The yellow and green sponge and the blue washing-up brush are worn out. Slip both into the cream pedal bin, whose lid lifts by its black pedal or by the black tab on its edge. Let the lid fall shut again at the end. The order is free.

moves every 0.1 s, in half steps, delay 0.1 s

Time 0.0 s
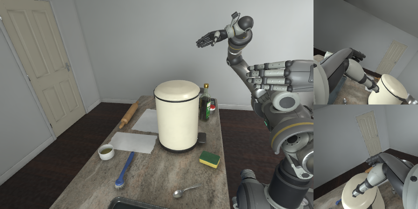C527 R559530475426548453445498583081t513490603i518589604m503590605r489590602l476588586e622567528 L568531353470532590595520525081t513510603i518411604m503411605r489410602l476412586e618597295

hold
Rt506503501i500503499m500501500
Rt531522501i501508497m500508499r500503499
Rt548548489i503520488m500521494r499511496l498504498
Rt541569472i504526481m500527489r497523487l495508494
Rt508573461i504523481m500524487r496525483l492513489
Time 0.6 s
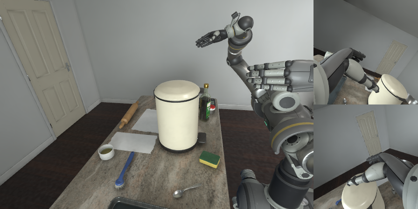C527 R559530475426548453445498583076t544511604i519597601m503600604r489594601l476589585e622567528 L568531353470532590595520525081t513510603i518411604m503411605r489410602l476412586e618597295

Rt487551470i502513487m500516489l492512488
Ri501504496m501508493l495505494
Rt490508497i499499501m500502498r500504497l498502498
Rt496495505i494480515m500478513r500493506l499499501
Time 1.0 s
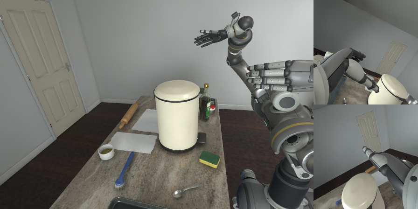C527 R559530475426548453445498583026t553583565i522617586m503625589r485619584l468600576e622567528 L568531353470532590595520525081t513510603i518411604m503411605r489410602l476412586e618597295

Rt493483510i492452522m500438513r502457518l502481510
Rt485472509i494435515m501418482r505423499l509447506
Rt474466500i498449504m502440460r506428465l513438480
Rt472463496m501475463r503461458l509459464
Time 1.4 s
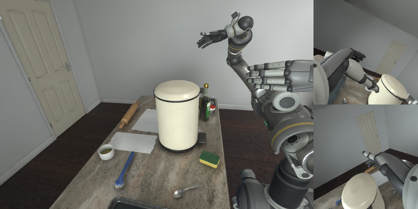C527 R559530475426548453445498583000t546575572i514572608m504561600r488573600l472574588e622567528 L568531353470532590595520525081t513510603i518411604m503411605r489410602l476412586e618597295

Rt476463496i500489498m501496484l507486473
Rt479464493i500492498
Rt481465492i499493498m500500499r500500496l501500495
R502512500502496498500t480463491 L492510502498502502500t500497501i500503501m500504500r500504500l500503501
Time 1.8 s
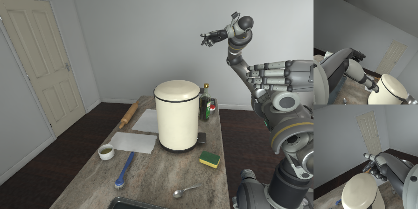C527 R559530475426548453445498583000t541574576i512552607m505537563r491534559l482532554e622567528 L568531353470532590595520525081t513510603i518411604m503411605r489410602l476412586e618597295

R504532502506490496500t490463487i498496499 L478526503496504504500t500493501i500507501m500507500r500507500l500505503
R506558506512482494500t492474496i499497499 L458544505492506508500t500490501i500510501m500510500r500510500l500507504
R508580508516476493500 L444560508490506512500t500489500i500510500m500510500r500510500l500506503
R512592508518472493500t498495499i499497499 L436570510488508512500t500495501i500502500m500501500r500506500l500505502
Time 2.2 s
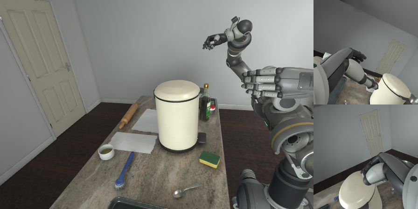C527 R560537475431553450439495579000t523541568i514545606m505537563r491534556l481533550e622571532 L563536354471534589595524521072t513503605i518419606m503418605r490417602l476417588e614602295

R514600508518470493500t498497499i499497499 L432572512486508512500t501478500i500510501m500506500r500505500l500505502
R516602509518470491500t498498500 L432574512486508514500t500498500i500502500m500503500r500502500l501500500
R516602507518470491500t498500500i500497499 L432574514488508514500i500502499m500504500r500502500l500502501
R514602504518468491500t498500500e543560535 L428574514488508512500t500495498i500504499m500505499
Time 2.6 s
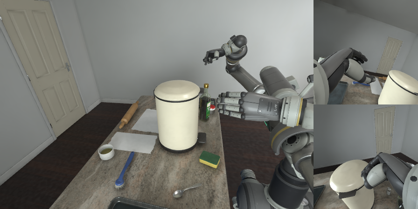C527 R564559477446564445423489563000t520537567i514541605m505537563r491534556l481533550e628586543 L548552356473541587593535513049t513488605i518428606m503425605r490425602l477423591e604616296

R514602504516468491500i500498500e547558532 L428572514486508510500t500503499i500500499m500501500
R516598505516470491500t499500500e545552525 L429572516484506509500i500499500
R516592503516472491500t499500500i500500501 L427570518484504509500i500497500
R512576500512476492500 L425568518484504509500
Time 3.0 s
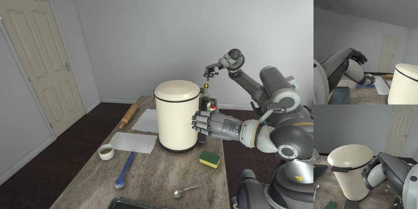C527 R568581478464574443410488541000t518537567i515539604m505537563r491534556l481533550e637599549 L532569360474548584590544503053t513492604i518428605m503427605r490426602l477424591e599626299

R508554500508482494500 L425566520482502507500
R504530500506490496500 L423564524482500507500e492482502
R502510500 L423560526480498507500e465502517
R500500500500500500500 L421556529476494505500e439520534
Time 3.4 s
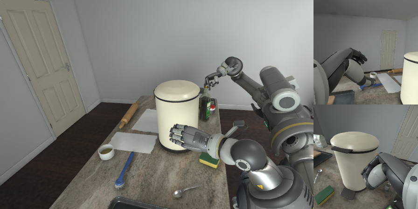C527 R570594478475580445405489528000t518537567i515539604m505537563r491534556l481533550e642604551 L516584364473557577587549495056t513495604i518426605m503426605r490426602l477424591e597625300

L417554535474492501500
L419550541472488501500
L425546544470486503500
L428546546468484503500
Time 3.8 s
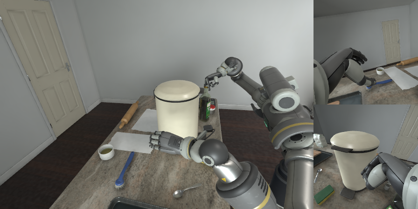C527 R570594478475580445405489528000t518537567i515539604m505537563r491534556l481533550e642604551 L498596371467570563586550490056t513495604i518426605m503426605r490426602l477424591e582629309

L428548548468482501500
L432548548470480501500
L436550548470480503500
L440554548468482505500
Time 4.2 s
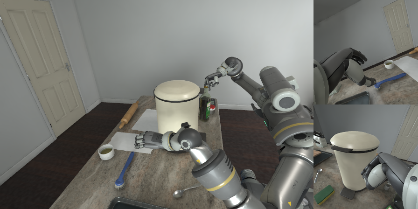C527 R570594478475580445405489528000t518537567i515539604m505537563r491534556l481533550e642604551 L482607381460582540587548489056t513495604i518426605m503426605r490426602l477424591e569631322

L440558550470482505500
L440562552470482505500
L442566552470482507500
L442570548470482507500
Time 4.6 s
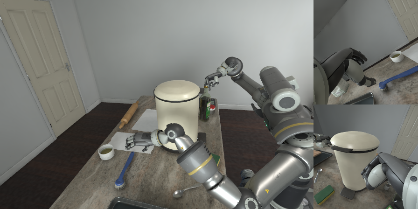C527 R570594478475580445405489528000t518537567i515539604m505537563r491534556l481533550e642604551 L468620391453587514587548489056t513495604i518426605m503426605r490426602l477424591e560633336

L444574546470484507500
L447578544472486507500e480512571
L451584542474486507500e484512574
L457582533478488505500e488516568
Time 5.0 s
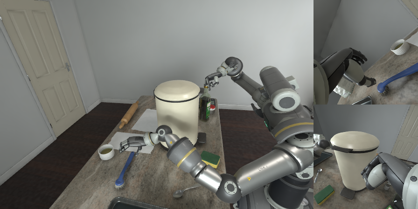C527 R570594478475580445405489528000t518537567i515539604m505537563r491534556l481533550e642604551 L456636401449585488586550489056t513495604i518426605m503426605r490426602l477424591e554636352

L463580525484490503500e492518558
L474568513490494504500e499518542
L486550506e503514524
L494530502498500500500e502508512
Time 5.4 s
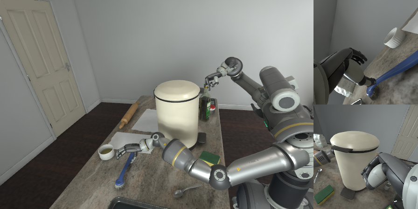C527 R570594478475580445405489528000t518537567i515539604m505537563r491534556l481533550e642604551 L448653406447581474585551488056t513495604i518426605m503426605r490426602l477424591e552640365

L498514500
hold
hold
hold
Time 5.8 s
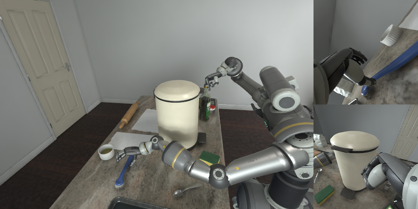C527 R570594478475580445405489528000t518537567i515539604m505537563r491534556l481533550e642604551 L447657406447581473585551488056t513495604i518426605m503426605r490426602l477424591e553641367

hold
L502524500t500497500i500503500m500502500r500502500l500502500
L506542500t500494500i500506500m500505500r500505500l500505500
L504546500t500494500m500505500r500505500l500505500
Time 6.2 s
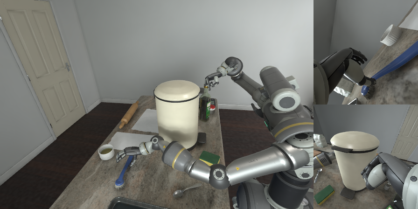C527 R570594478475580445405489528000t518537567i515539604m505537563r491534556l481533550e642604551 L447658406447581473585551488055t513495604i518427605m503427605r490426602l477425592e553642367

L500536498t500495500i500505500m500505500r500505500l500505500
L500522500t500496500i500505500m500505500r500505500l500505500
L500506500t500496500i500505500m500505500r500505500l500505500
Lt500496500i500505500m500505500r500505500l500505500
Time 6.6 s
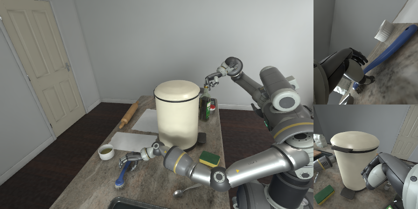C527 R570594478475580445405489528000t518537567i515539604m505537563r491534556l481533550e642604551 L448666406447581473585551488042t513488604i518434605m504433605r490433602l477432592e554645367

Lt500496500i500505500m500505500r500505500l500505500
Lt500496500i500504500m500505500r500505500l500505500
Lt500496500i500504500m500505500r500505500l500505500
Lt500496500i500504500m500505500r500505500l500505500
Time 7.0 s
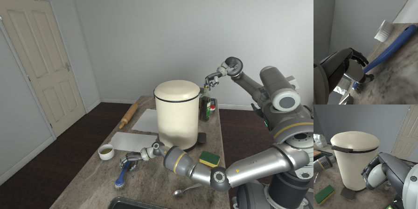C527 R570594478475580445405489528000t518537567i515539604m505537563r491534556l481533550e642604551 L448666406447581473585551488031t513483604i518440605m504440605r490439602l477439592e554645367

Lt500496500i500504500m500505500r500505500l500505500
Lt500496500i500504500m500505500r500505500l500505500
Lt499496500i500504500m500501500r500505500l500505500
Lt499496500i500505500r500505500l500505500
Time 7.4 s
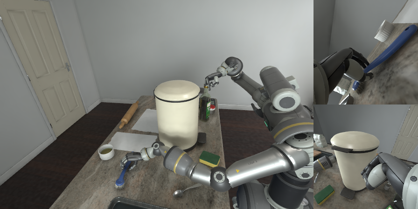C527 R570594478475580445405489528000t518537567i515539604m505537563r491534556l481533550e642604551 L448666406447581473585551488021t513479604i518445605m504445606r490445602l477445592e554645367

Lt500496500i500499500r500505500l500505500
Lt500496500r500505500l500505500
Lt500499500i500502500m500501500r500501500l500501500
Lt501494498i500506499m500502499r500502499
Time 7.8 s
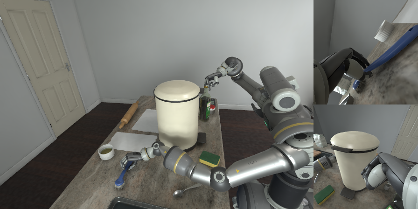C527 R570594478475580445405489528000t518537567i515539604m505537563r491534556l481533550e642604551 L448666406447581473585551488017t512475605i518446605m504445605r489450603l477451592e554645367

L498502500t501493498r500503499
Lt501492498i500505499m500503499r500502499l500501500
Lt501491498i500506499
Lt501490497i500506498r500503499
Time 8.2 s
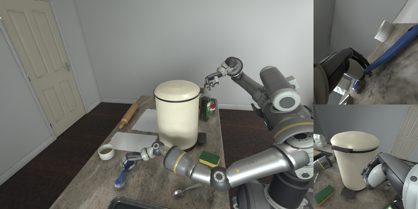C527 R570594478475580445405489528000t518537567i515539604m505537563r491534556l481533550e642604551 L448666406447581473585551488014t512474604i518449605m504447605r489451603l477451592e554645367

Lt501488497i499507498m500503500
L500498500m500504499
L502482498
L504462498502500500500i500508498r501502499
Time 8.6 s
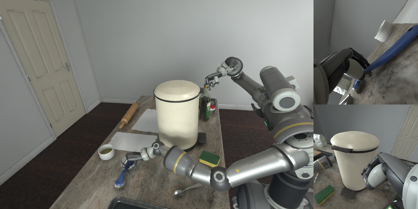C527 R570594478475580445405489528000t518537567i515539604m505537563r491534556l481533550e642604551 L448666406448581473585551488012t512473604i517449606m503448605r489451602l477452592e554645367

L512438496506500498500
L524424493508498496500
L540422485512498492500i499510497m500501500e499476456
R500502500 L555428482518498491500e504480448
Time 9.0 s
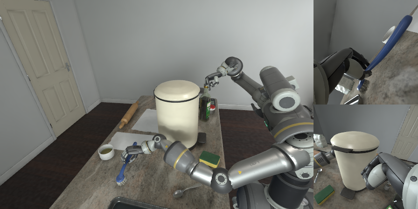C527 R570594478475579445405489528000t518537567i515539604m505537563r491534556l481533550e642604551 L452652405449583476586550491011t512472604i518448606m503449605r490453601l477452592e553642363

L563434478522498489500e510488446
L569442476524498487500e512492448
L567452476522498487500e514494452
L561460480520498489500e513496458
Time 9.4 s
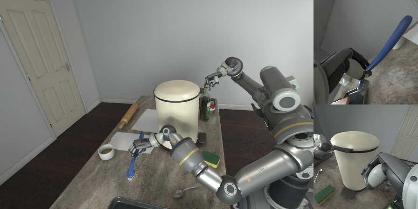C527 R570594478475579445405489528000t518537567i515539604m505537563r491534556l481533550e643604551 L466638400457590490590543500011t512472604i517448606m503449605r490453601l477452592e555639351

L548470486516498491500
L532480489510500492500
L516488495506500496500
hold
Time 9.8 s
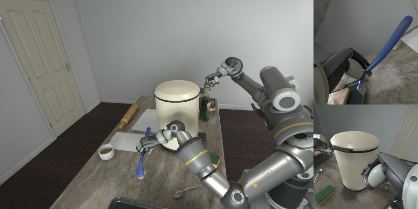C527 R570594478475580445405489528000t518537567i515539604m505537563r491534556l481533550e642604551 L475633398463593500593537504011t512472604i517448606m503449605r490453601l477452592e558639344

hold
hold
R502494498 L500492500
R508478498500500502500e496496496 L504472498500500502500e507496518
R510458498502500504500e496488490 L506452498e519484531
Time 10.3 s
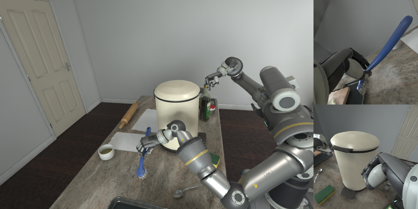C527 R570594478475580445405489528000t518537567i515539604m505537563r491534556l481533550e642604551 L476632398463593500593537505011t512472604i517448606m503449605r490453601l477452592e558638344

R510446498e497476484 L508440498500500504500e525468535
R506444498e495470482 L506440498e525462537
R498452500500500500500e499472484 L500454500e523460535
R496460502e505472484 L496462502e523458529
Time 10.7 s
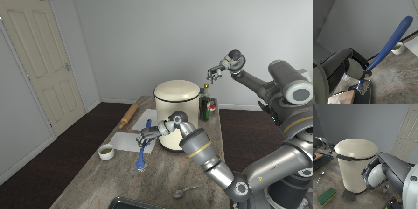C527 R572582477473579445405487528000t518537567i515539604m505537563r491534556l481533550e641599548 L477619397460592500592540505011t512472604i517448606m503449605r490453601l477452592e562632351

R498462500e506470486 L498462502t503490497i500510496e523456527
R498462500e508468486 L500464500500500500500e523456527
R494466502500500498500e507470484 L498470500500500498500e523458527
R492472502e504474486 L494476502500500498500e523460529
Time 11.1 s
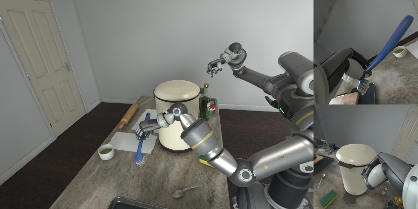C527 R572573477473579445405487527000t518537567i515539604m505537563r491534556l481533550e642593545 L477610397461592500592539505011t513472604i518449606m503449605r490453601l477452592e567623357

R492482502498500498500e508478488 L494486502e523466529
R492496502498502498500e502494492 L496502502498500498500e515486525
Le506502514
R496504502500500498500
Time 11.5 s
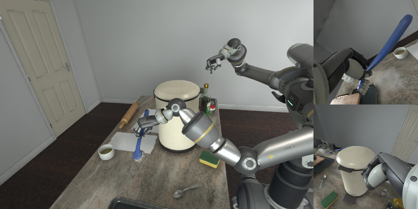C527 R570569478474579445405489528000t518537567i515539604m505537563r491534556l481533550e644588542 L476607398462593500593538505011t513472604i518449606m503449605r490453601l477452592e572616363

L498496500
hold
R504498498 L504492500
R498518494500506498500 L506490504504502500500
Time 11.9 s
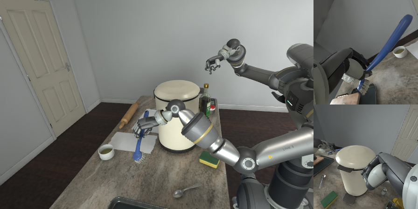C527 R570569478475580445404489528000t518537567i515539604m505537563r491534556l481533550e643589542 L476608398463593500593537505011t513472604i518449606m503449605r490453601l477452592e572617364

R494540490500512494500 L514482510508506498500
R497562484500520492500 L524472513510510498500
R495578478498526490500 L528466515512510500500
R493592474498528488500 L524474515510510498500
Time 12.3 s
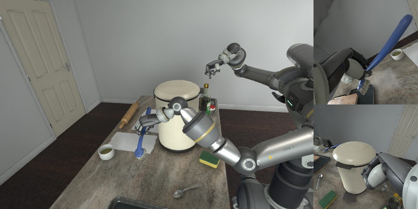C527 R569578476473581447407493536000t518537567i515539604m505537563r491534556l481533550e643591542 L479604400463593506593537502011t513472604i518449606m503449605r490453601l477452592e572617363

R493598474498528488500 L516480513506508498500t501491497
R493598474498528490500 L508488506504504500500
R495598474496530490500 L504494502
R495598474496530490500
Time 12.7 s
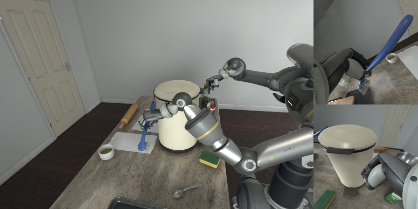C527 R567599470470582452417501555000t518537567i515539604m505537563r491534556l481533550e638598540 L482600402464593513593536499011t512473604i518449606m503449605r490453601l477452592e572617363

R495598476496530492500
R495600476496532492500
R495600476496532494500
R495598476496532494500
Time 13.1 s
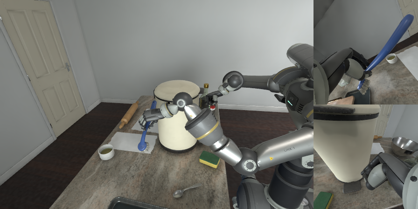C527 R566621465465583457432509573000t518537567i515539604m505537563r491534556l481533550e632608534 L482600402464592513593536499011t512473604i518449606m503449605r490453601l477452592e572617363

R493598476496532494500e473546463
R489598480496530494500e471520471
R485596483496526494500e473510475
R480582491498518496500e485518477
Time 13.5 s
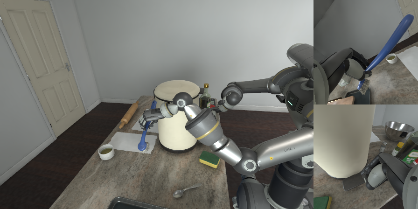C527 R564643460459583463452514586000t518537567i515539604m505537563r491534556l481533550e626617526 L482600402464592513593536500011t512473604i518449606m503449605r490453601l477452592e572617363

R480568497500510498500
R488556502
R496546502
R498536500
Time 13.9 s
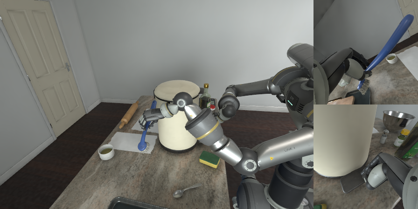C527 R560659459457584467460516590000t518537567i515539604m505537563r491534556l481533550e624622522 L482600402464592513593536500011t512473604i518449606m503449605r490453601l477452592e572617363

R500530500
R502540498i499505502
R504548496 L496502500
R504552494i498508503
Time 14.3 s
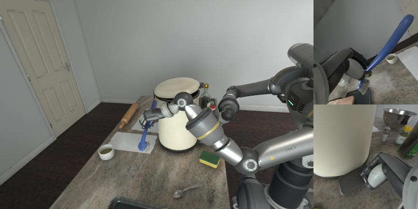C527 R559663460455583467461515591000t518536568i516534602m505537563r491534556l481533550e625624522 L483599402464592513593536500011t512473604i518449606m503449605r490453601l477452592e572617363

R504550492i498510504
R506540490
Ri498512504
Ri497513504
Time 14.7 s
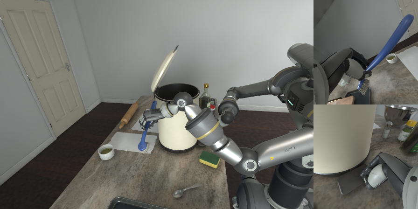C527 R559668460456583466460516590000t518536568i516533602m505537563r491534556l481533550e626626522 L483600402464592513593536499011t512473604i518449606m503449605r490453601l477452592e572617363

Ri497514504
Ri497514504
Ri497514504
Ri497515504
Ri497516504 L496500502
hold
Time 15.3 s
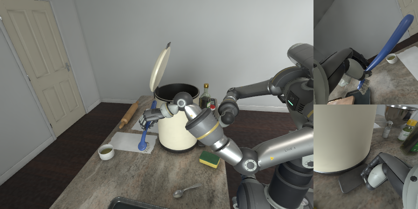C527 R560668459456583466460515590000t518536568i515535603m505537563r491534556l481533550e626626522 L483600402464592513593536500011t512473604i518449606m503449605r490453601l477452592e572617363

Ri497517505
hold
Ri497518505
L502494504502502500500
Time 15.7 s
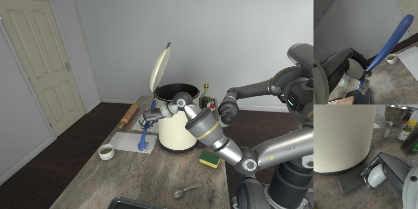C527 R560668459456583466460515590000t518537568i515536603m505537563r491534556l481533550e626626522 L482599403464592513593536500011t512473604i518449606m503449605r490453601l477452592e572617363

Ri496519505 L514482512506506498500
L527464523510510498500
Ri496519505 L539448533512514498500
Ri496520505 L547438542514518498500
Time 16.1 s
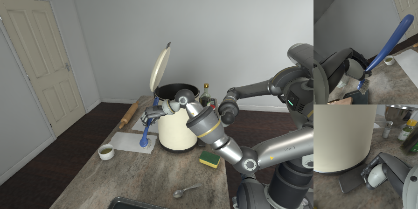C527 R560668459456583466460515590000t518537567i515536603m505537563r491534556l481533550e626626522 L486595405465592519593536497011t512473604i518449606m503449605r490453601l477452592e572616363

L549432546514518498500
Ri496521505 L548430548510518498500
L546428550508518500500
Ri496522505 L544430551506516500500
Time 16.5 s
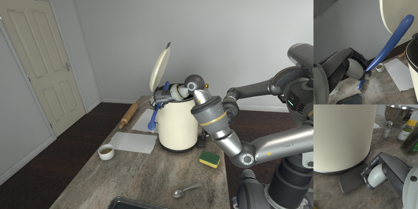C527 R560668459456583466460515590000t518537567i515537603m505537563r491534556l481533550e626626522 L497580415469590532593536488011t512473604i518449606m503449605r490453601l477452592e570612367

L544430553506514498500
L544432555506512496500e491450532
L544436559504512496500e491442518
Ri496523504 L544442565504510494500e494438514
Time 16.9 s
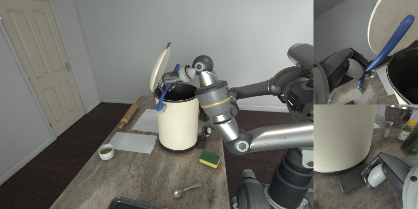C527 R560668459456583466460515590000t518537567i515537603m505537563r491534556l481533550e626626522 L508565427474588539591536480011t512473604i518449606m503449605r490453601l477452592e568602374

L542452573506506488500e496434514
L537472581509500482500e500440512
Ri496523504 L529502581511494476500e502454512
L522532577513488472500e502472510
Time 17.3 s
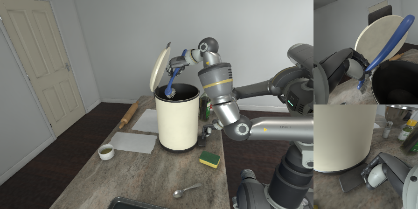C527 R560668459456583466460515590000t518537567i515538604m505537563r491534556l481533550e626626522 L518554443483588544593529477011t512473604i518449606m503449605r490453601l477452592e567588377

L512558568511486470500e502492504
Ri496524504 L504576558511486474500e500510502
L500588548509486478500e500534508
L499596540507490482500e500552512
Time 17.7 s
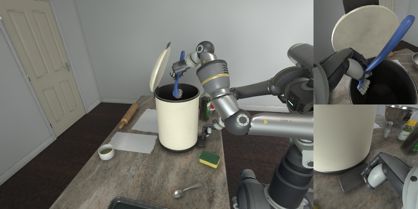C527 R560668459456583466460516590000t518537567i515538604m505537563r491534556l481533550e626626522 L523565458496586550599511488011t512473604i518449606m503449605r490453601l477452592e568586379

Ri496525504 L497600532504492486500e502560508
L497594524504494490500e504558502
L497584518502496494500t503491497m500502499
L498570512502498496500
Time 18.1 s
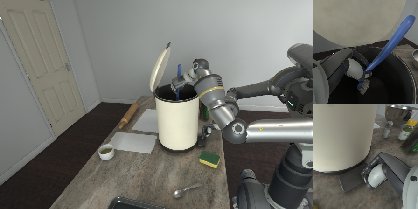C527 R560668459456583466460516590000t518537567i515538604m505537563r491534556l481533550e626626522 L523586465502584554600500496011t512473604i518449606m503449605r490453601l477452592e568598380

Ri496526504 L498554508
L496536506
hold
hold
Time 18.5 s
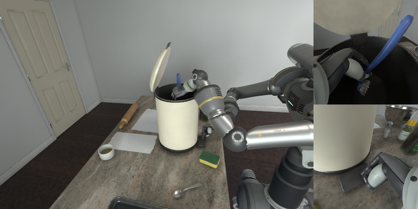C527 R560668459456583466460515590000t518537567i515538604m505537563r491534556l481533550e626626522 L523598467503584555600499496011t513473604i518449606m503450604r490453601l477452592e569606380

hold
Ri495527504 Lt501495499i499506498m500501500
Lt500499500i500501500m500501500
L498500502t500501500i500499500m500499500r500499500l500499500
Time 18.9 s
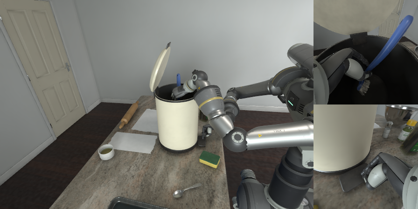C527 R560668459456583466460515590000t518537567i515538604m505537563r491534556l481533550e626626522 L523598467503584555600499496012t513474604i518449606m503450605r490453601l477452592e569606380

Ri496526504 L498498502
Ri496525504 L496498502t500501500i500499500m500498500r500498500l500498500
L496498502i500499500m500498500r500498500l500498500
L496498502t500505500i500494500m500494500r500491500l500493500
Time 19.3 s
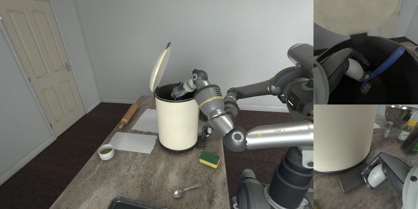C527 R560668459456583466460515590000t518537567i515538604m505537563r491534556l481533550e626626522 L523597467503584555600499496014t513475604i518447606m503448605r490452601l477451592e569606380

L498494500t500508500i500492499m500491500r500490501l500490500
Ri496524504 L498476496t500510500i500490500m500489501r500489501l498485500
L498456490498504502500t500511500i500489500m500489501r500488501l500488500
L505438476496510510500t500512500i500489500m500489500r500487500l500488500
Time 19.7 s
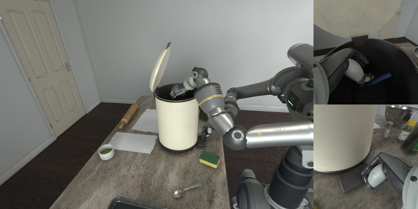C527 R560668459456583466460515590000t518537567i515538604m505537563r491534556l481533550e626626522 L524593466503584555600499496033t513484604i518438606m503438605r490440602l476437592e569604380

R500522504 L511430462495516518500t500512500i500489500m500489500r500487500l501488499
L513438454495522524500t500512500i500489500m500489500r500488500l500489498
L517454455493526524500t500511500i499489500m500489500r500489500l500491497
Ri496524504 L519468455491526526500t500511500i499490500m500489500r500489500l500492496e500492444
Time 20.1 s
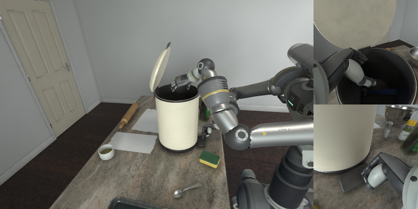C527 R560668459456583466460515590000t518537567i515538604m505537563r491534556l481533550e626626522 L527579457498586552598513482063t513499605i518423606m503423605r490423603l477422591e568598374

L519478457493526526500t500510499i500491499m500489500r500489500l500492496
Ri496524504 L519486457493526526500i500494499l499494497
L519492457493526526500
L521494457493526526500
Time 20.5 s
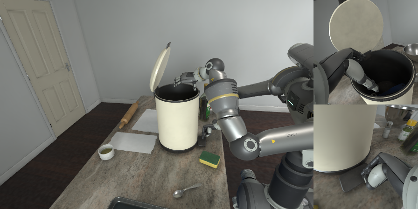C527 R560668459456583466460516590000t518537567i515538604m505537563r491534556l481533550e626626522 L531574447490587548587531463081t512510604i518412605m503411606r490411603l477413586e568598362

Ri496525504 L521500457491524524500
L523502455491524524500
L525506455491526526500
L528514453491526526500
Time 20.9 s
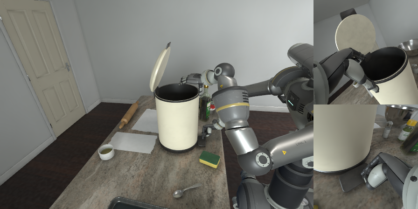C527 R560668459456583466460516590000t518537567i515538604m505537563r491534556l481533550e626626522 L537574437481587545571544445081t512510603i517413605m503411605r490410603l476413586e571601350

Ri495526504 L532522453491524526500
L538534453489524526500
L540548453487524524500
L539570459483524521500
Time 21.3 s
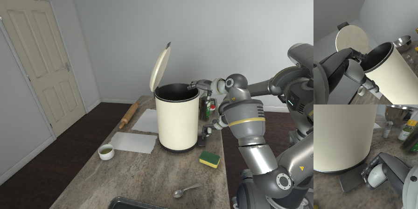C527 R560668459456583466460516590000t518537567i515538604m505537563r491534556l481533550e626626522 L545579426472586543549552430081t512510603i517413605m503411605r490410603l476413586e577607336

L537586469481524519500
L531590479479524517500
L525590485479526517500
L520588491479526517500
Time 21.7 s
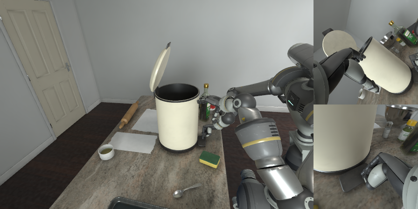C527 R560668459456583466460516590000t518537567i515538604m505537563r491534556l481533550e626626522 L553597419465586536527547416081t512510603i517413605m503411605r490410603l476413586e587614322

L516584493479526517500
L514580494479526515500
L512578494479526515500
L510580494479526517500
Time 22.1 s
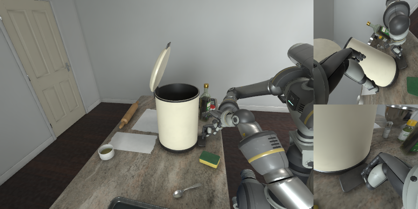C527 R560668459456583466460516590000t518537567i515538604m505537563r491534556l481533550e626626522 L557615417460587531504535406081t512510603i517413605m503411605r490410603l476413586e595618315

L510582496479526517500
L508584496479526515500
L506586496479526517500
L506590498479526517500
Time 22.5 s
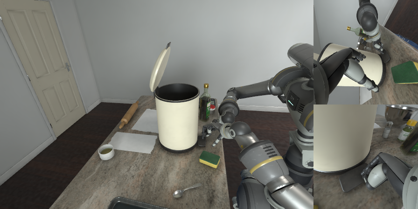C527 R560668459456583466460516590000t518537567i515538604m505537563r491534556l481533550e626626522 L560633415455585526481519404081t512510603i517413605m503411605r490410603l476413586e599621312

L506594498481526515500
L502596500484524513500
L498590500488518512500
L496572502492512508500
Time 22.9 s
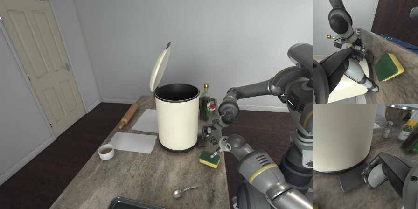C527 R560668459456583466460515590000t518537567i515538604m505537563r491534556l481533550e626626522 L561653415449583524462504408081t512510603i517413605m503411605r490410603l476413586e602625313

Ri495527504 L496550504496506504500
L496526504
hold
L496502500
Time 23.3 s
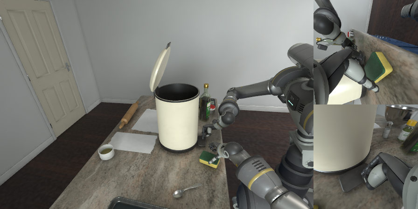C527 R560668459456583466460516590000t518537567i515538604m505537563r491534556l481533550e626626522 L561662415448582524458500409081t512510603i517413605m503411605r490410603l476413586e603629314

hold
L496504502t500494501i500501500m500501500r500501500l500501501
L496516504t500491501i500505500m500505500r500505500l501504502
L496528506t500489501i500507500m500508500r500508499l501506503
L494532504t500489500i500507499m500510500r500510499l500507504
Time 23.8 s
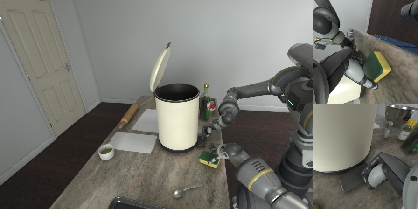C527 R560668459456583466460515590000t518537567i515538604m505537563r491534556l481533550e626626522 L560664415448582524458500409074t513503604i517419607m503414605r490414603l477415587e604629314

L494528504t500495500i500505499m500510500r500510500l500507503
L496518502t500496500i500506499m500510500r500505500l500508503
Lt500496500i501504500m500505500r500505500l500503501
L496506500i501505500m500505500r500504500l500502500
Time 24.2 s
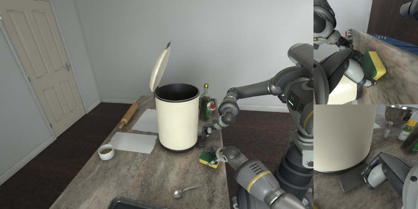C527 R560668459456583466460516590000t518537567i515538604m505537563r491534556l481533550e626626522 L560668416448582524458500409059t512497604i517425605m503425605r490425602l477426592e604631315

Lt501494500i501502500m500501500r500505500l500502499
Ri496526504 Lt501489500i500505500m500503500r500504500l499501499
Lt501483499i500508500m500505499l499500499
Lt501484499i500509500r500502500l499499499
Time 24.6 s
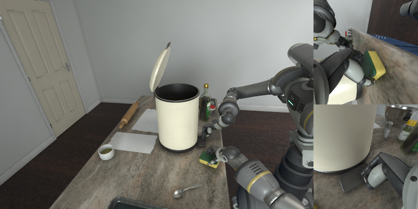C527 R560668459456583466460516590000t518537567i515538604m505537563r491534556l481533550e626626522 L560669416448582524458500409053t512492604i517427605m503425605r490430602l478431593e604631315

Li500509500m500506500r500504500l499500498
Lt501492499i500507500r500505500l499501498
Lt501495500i500505500l499502498
Lt501497500r500504500l500502499
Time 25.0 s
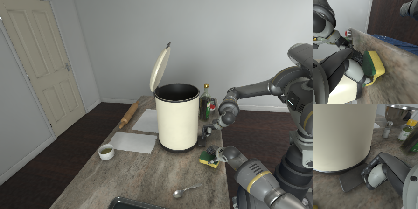C527 R560668459456583466460516590000t518537567i515538604m505537563r491534556l481533550e626626522 L560669416448582524458500409043t512486604i517430605m503429605r490433602l477433592e604631315

Ri496525504 Lt501498500i500504500
L496500500t501498500i500503500l500501500
L496482500t501498500
L496460500
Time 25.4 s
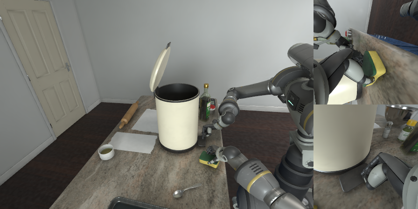C527 R560668459456583466460516590000t518537567i515538604m505537563r491534556l481533550e626626522 L560668416448582524458500409046t512489605i517430605m503430605r490436602l477435591e604631315

L498432502t500497500i501502500
L498412502
L498404502t500497500
L496400504
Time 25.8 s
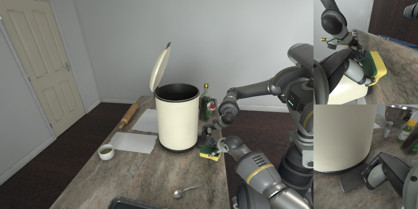C527 R560668459456583466460516590000t518537567i515538604m505537563r491534556l481533550e626626522 L560652416447582524458500409048t513491605i518430605m503430605r490437602l477435591e601627314

L496398504500500500500
L496398504500500502500m500501500
L496398506
L496398508
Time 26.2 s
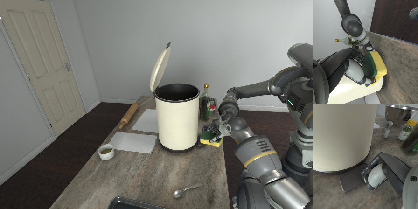C527 R560668459456583466460515590000t518537567i515538604m505537563r491534556l481533550e626626522 L560629416446581524459499409049t513491605i518430605m503430605r490437602l477435591e595619316

L494400510500500502500
L492400510
Ri496524504 L492406512500498502500e461452529
L490416514500498504500
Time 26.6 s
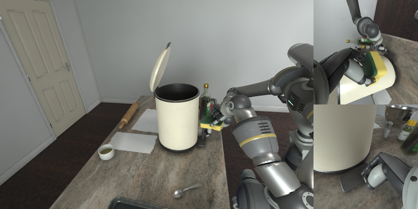C527 R560668459456583466460515590000t518537567i515538604m505537563r491534556l481533550e626626522 L559606418445580524459499409049t513491605i518429605m503430605r490437602l477435591e586611322

L490436512
L492456510
L494478506
hold
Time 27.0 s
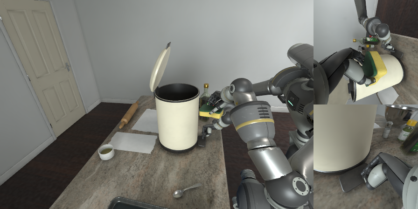C527 R560668459456583466460515590000t518537567i515538604m505537563r491534556l481533550e626626522 L558593420444579523459498409049t513491605i518429605m503430605r490437602l477435591e580603327

hold
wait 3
L496504502
hold
hold
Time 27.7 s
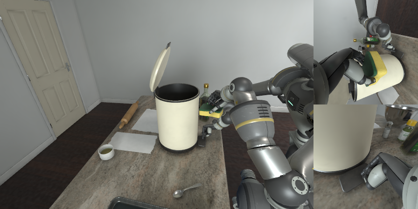C527 R560668459456583466460515590000t518537567i515538604m505537563r491534556l481533550e626626522 L558593420444579523459498409049t513491605i518429605m503430605r490437602l477435591e580602328

hold
L492482506498500502500
L488460514
L481440527496498504500
L471430539494498504500
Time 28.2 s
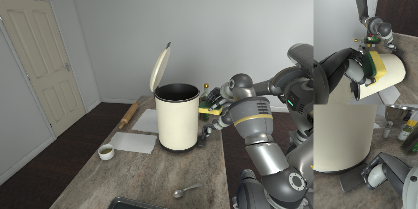C527 R560668459456583466460515590000t518537567i515538604m505537563r491534556l481533550e626626522 L557589421443579523459497409049t513491605i518429605m503430605r490437602l477435591e578600331

L458434555492496504500
L446446566490496504500
L438466576488496504500
L433486580486494504500
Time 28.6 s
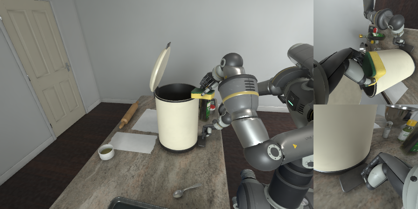C527 R560668459456583466460515590000t518537567i515538604m505537563r491534556l481533550e626626522 L549574432440578517462490408049t513491605i518429605m503429605r490437602l477435591e570588347

L429504578484494503500
L428520576480494503500
L428542566476494503500
L434562552472496503500
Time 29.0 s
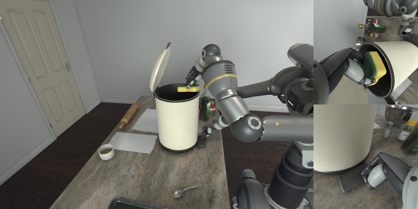C527 R560668459456583466460515590000t518537567i515538604m505537563r491534556l481533550e626626522 L534574448438579504466478409049t513491605i518429605m503429605r490437602l477435591e568580367

L447580528474498503500
L460594509478498503500
L470596495484498503500
L480588493490500502500e496536486
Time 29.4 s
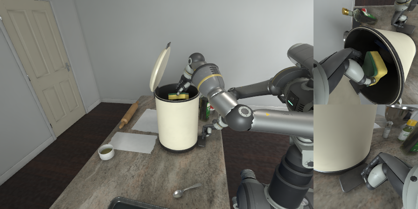C527 R560668459456583466460516590000t518537567i515538604m505537563r491534556l481533550e626626522 L523590454437577487469460414049t513491605i518429605m503429605r490437602l477435591e568581378

L486568496
L490548498
L494526500
hold
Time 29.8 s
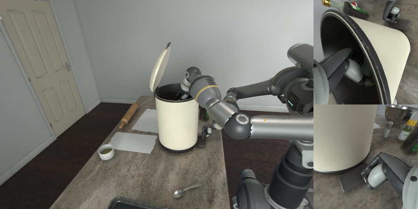C527 R560668459456583466460516590000t518537567i515538604m505537563r491534556l481533550e626626522 L520605453436575484469456416049t513491605i518429605m503429605r490437602l477435591e567588376

hold
Ri495525504 L496500502
L496498502t500502501i500497501m500497501r500494501l500495500
Lt500512500i500489500m500488500r500482501l499485498
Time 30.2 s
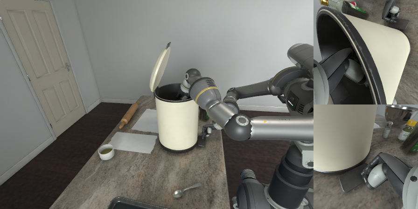C527 R560668459456583466460515590000t518537567i515538604m505537563r491534556l481533550e626626522 L520605453436575484469456416050t513492605i518429606m503429605r490436602l477435592e567589376

L498494502t500517499i500484499m500483500r500478500l500481496
L502476502t500515498i500487498m501485499r500484499l500484494
L508456504m500492499r500490499
L518434503t500503499
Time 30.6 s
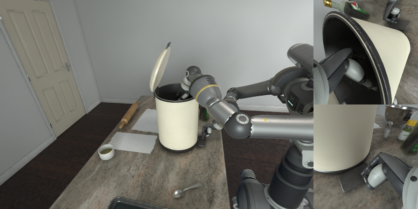C527 R560668459456583466460516590000t518537567i515538604m505537563r491534556l481533550e626626522 L521601453436575484469456416081t513510604i518413605m503411606r490414603l477415587e567587376

L528418501
L542412497
L554416492
L567430484
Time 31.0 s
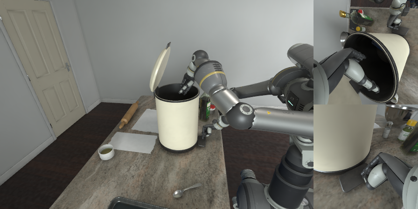C527 R560668459456583466460516590000t518537567i515538604m505537563r491534556l481533550e626626522 L529583452436575484469456416081t513511603i518414605m503410605r490410603l477415587e568578378

L577444478500500500500e505468474
L587462473
R500520504 L591478465e505476458
R500506504i495526504 L591494461e506478450
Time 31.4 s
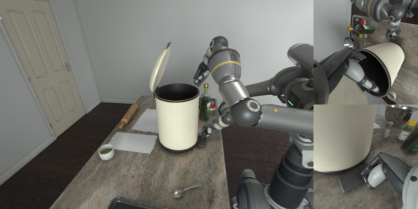C527 R560668459456583466460516590000t518537567i515538604m505537563r491534556l481533550e626626522 L548572447435575484469456416081t513511603i518414605m503410605r490410603l477415587e569571373

R500492504 L591502457e510472444
R498484504i496523503 L585510457e512474444
R498482504 L579508461e511480456
R500480500i498507500 L563508468
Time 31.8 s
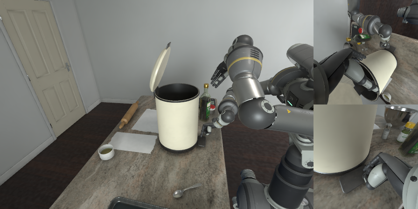C527 R560665459457584467460516590000t518537567i512558608m505537563r491534556l481533550e625625522 L567572437435575484470456416081t513511603i518414605m503410605r490410603l477414587e571565361

R500482500i499503499 L543506479498500498500
R500484500i499500499 L518504491l499498499
R500482500i500497499 L504502498
R502478496i500497499
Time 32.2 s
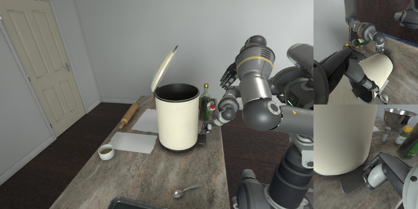C527 R560661459457584467460516590000t518537567i512557608m505537563r491534556l481533550e625623522 L575573433436575483469455416081t513511603i518414605m503410605r490410603l477413586e572564357

R508470492i501494499
R519454483i502489498e480466499
R529440471e464444497
R543438455i501494498e452432484
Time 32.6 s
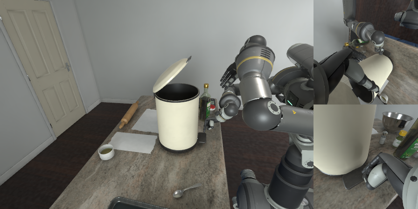C527 R563652456457584467460516590000t518537567i514544606m505537563r491534556l481533550e622619522 L575573433436575483469455416081t513511603i518413605m503410605r490410603l476412586e572564357

R558444442i500497499e445428470
R564452438e443428456
R562464442e446430450
R548474454e455442455
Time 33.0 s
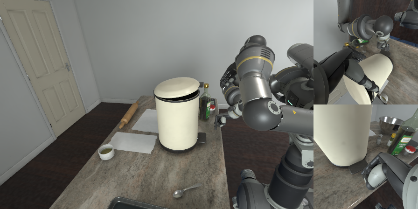C527 R576640444457584467460515590000t518537567i514540605m505537563r491534556l481533550e611604516 L575573433436575483469455416081t513511603i518413605m503410605r490410603l476412586e572564357

R531482469e469458463
R515492484e485478481
R504498494e496492494
hold
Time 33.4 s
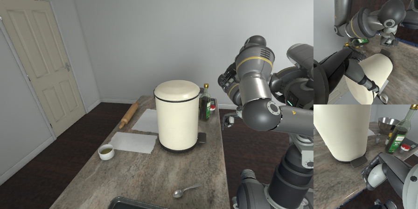C527 R581637438457584467460515590000t518537567i514540605m505537563r491534556l481533550e604594509 L575573433436575483469455416081t513511603i518413605m503410605r490410603l476412586e572564357

hold
hold
hold
L502500500
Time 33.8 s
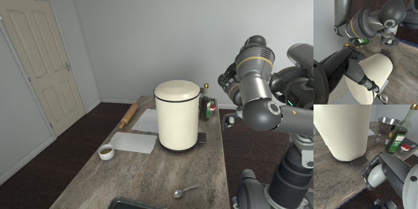C527 R581637438457584467460516590000t518537567i514540605m505537563r491534556l481533550e604594508 L575573433436575483469455416081t513511603i518413605m503410605r490410603l476412586e572564357

L504498500
hold
hold
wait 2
Rt500501503i500504501m500500501
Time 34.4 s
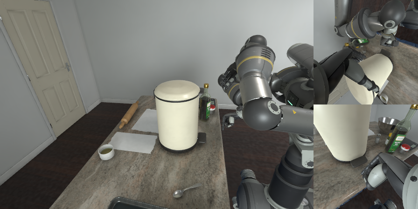C527 R581637438457584467460516590000t518537567i514540605m505537563r491534556l481533550e604594508 L576572433436575483469455416081t513511603i518413605m503410605r490410603l476412586e572564357

Rt499497519i499518504m500501513r500499506l500499502
Rt497480534i500532503m499512530r499504527l500499516
Rt496460531i502537499m498540538r498524543l498513535
Rt496457516i504531496m499549527r496547538l494542536
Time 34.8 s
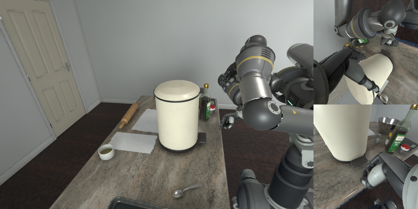C527 R581637438457584467460516590014t516527595i514564608m504542587r493534575l482530561e604594508 L576572433436575483469455416081t513511603i518413605m503410605r490410603l476412586e572564357

Rm500534510r498546518l494553518
Rt499487498m500518500r501532502l497538501
Rr501515498l500518494
Rr501507499l501507496
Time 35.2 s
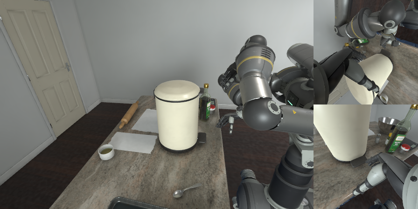C527 R581637438457584467460516590081t512490603i517587605m503587605r488585603l476583589e604594508 L576572433436575483469455416081t513511603i518413605m503410605r490410603l476412586e572564357

Rm500502500r501503499
hold
hold
hold
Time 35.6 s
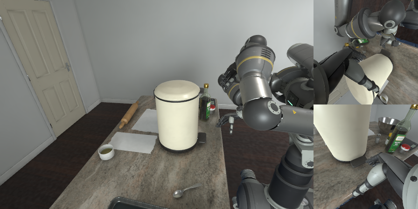C527 R581637438457584467460516590081t512489603i517587605m503590605r490590602l476588586e604594508 L576572433436575483469455416081t513511603i518413605m503410605r490410603l476412586e572564357

hold
hold
hold
hold
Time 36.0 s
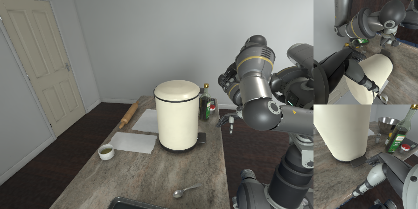C527 R581637438457584467460516590081t512489603i517587605m503590605r490590602l476588585e604594508 L576572433436575483469455416081t513511603i518413605m503410605r490410603l476412586e572564357

hold
hold
hold
hold
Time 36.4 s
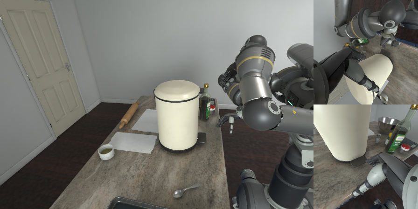C527 R581637438457584467460516590081t512489603i517587605m503590605r490590602l476588585e604594508 L576572433436575483469455416081t513511603i518413605m503410605r490410603l476412586e572564357

done
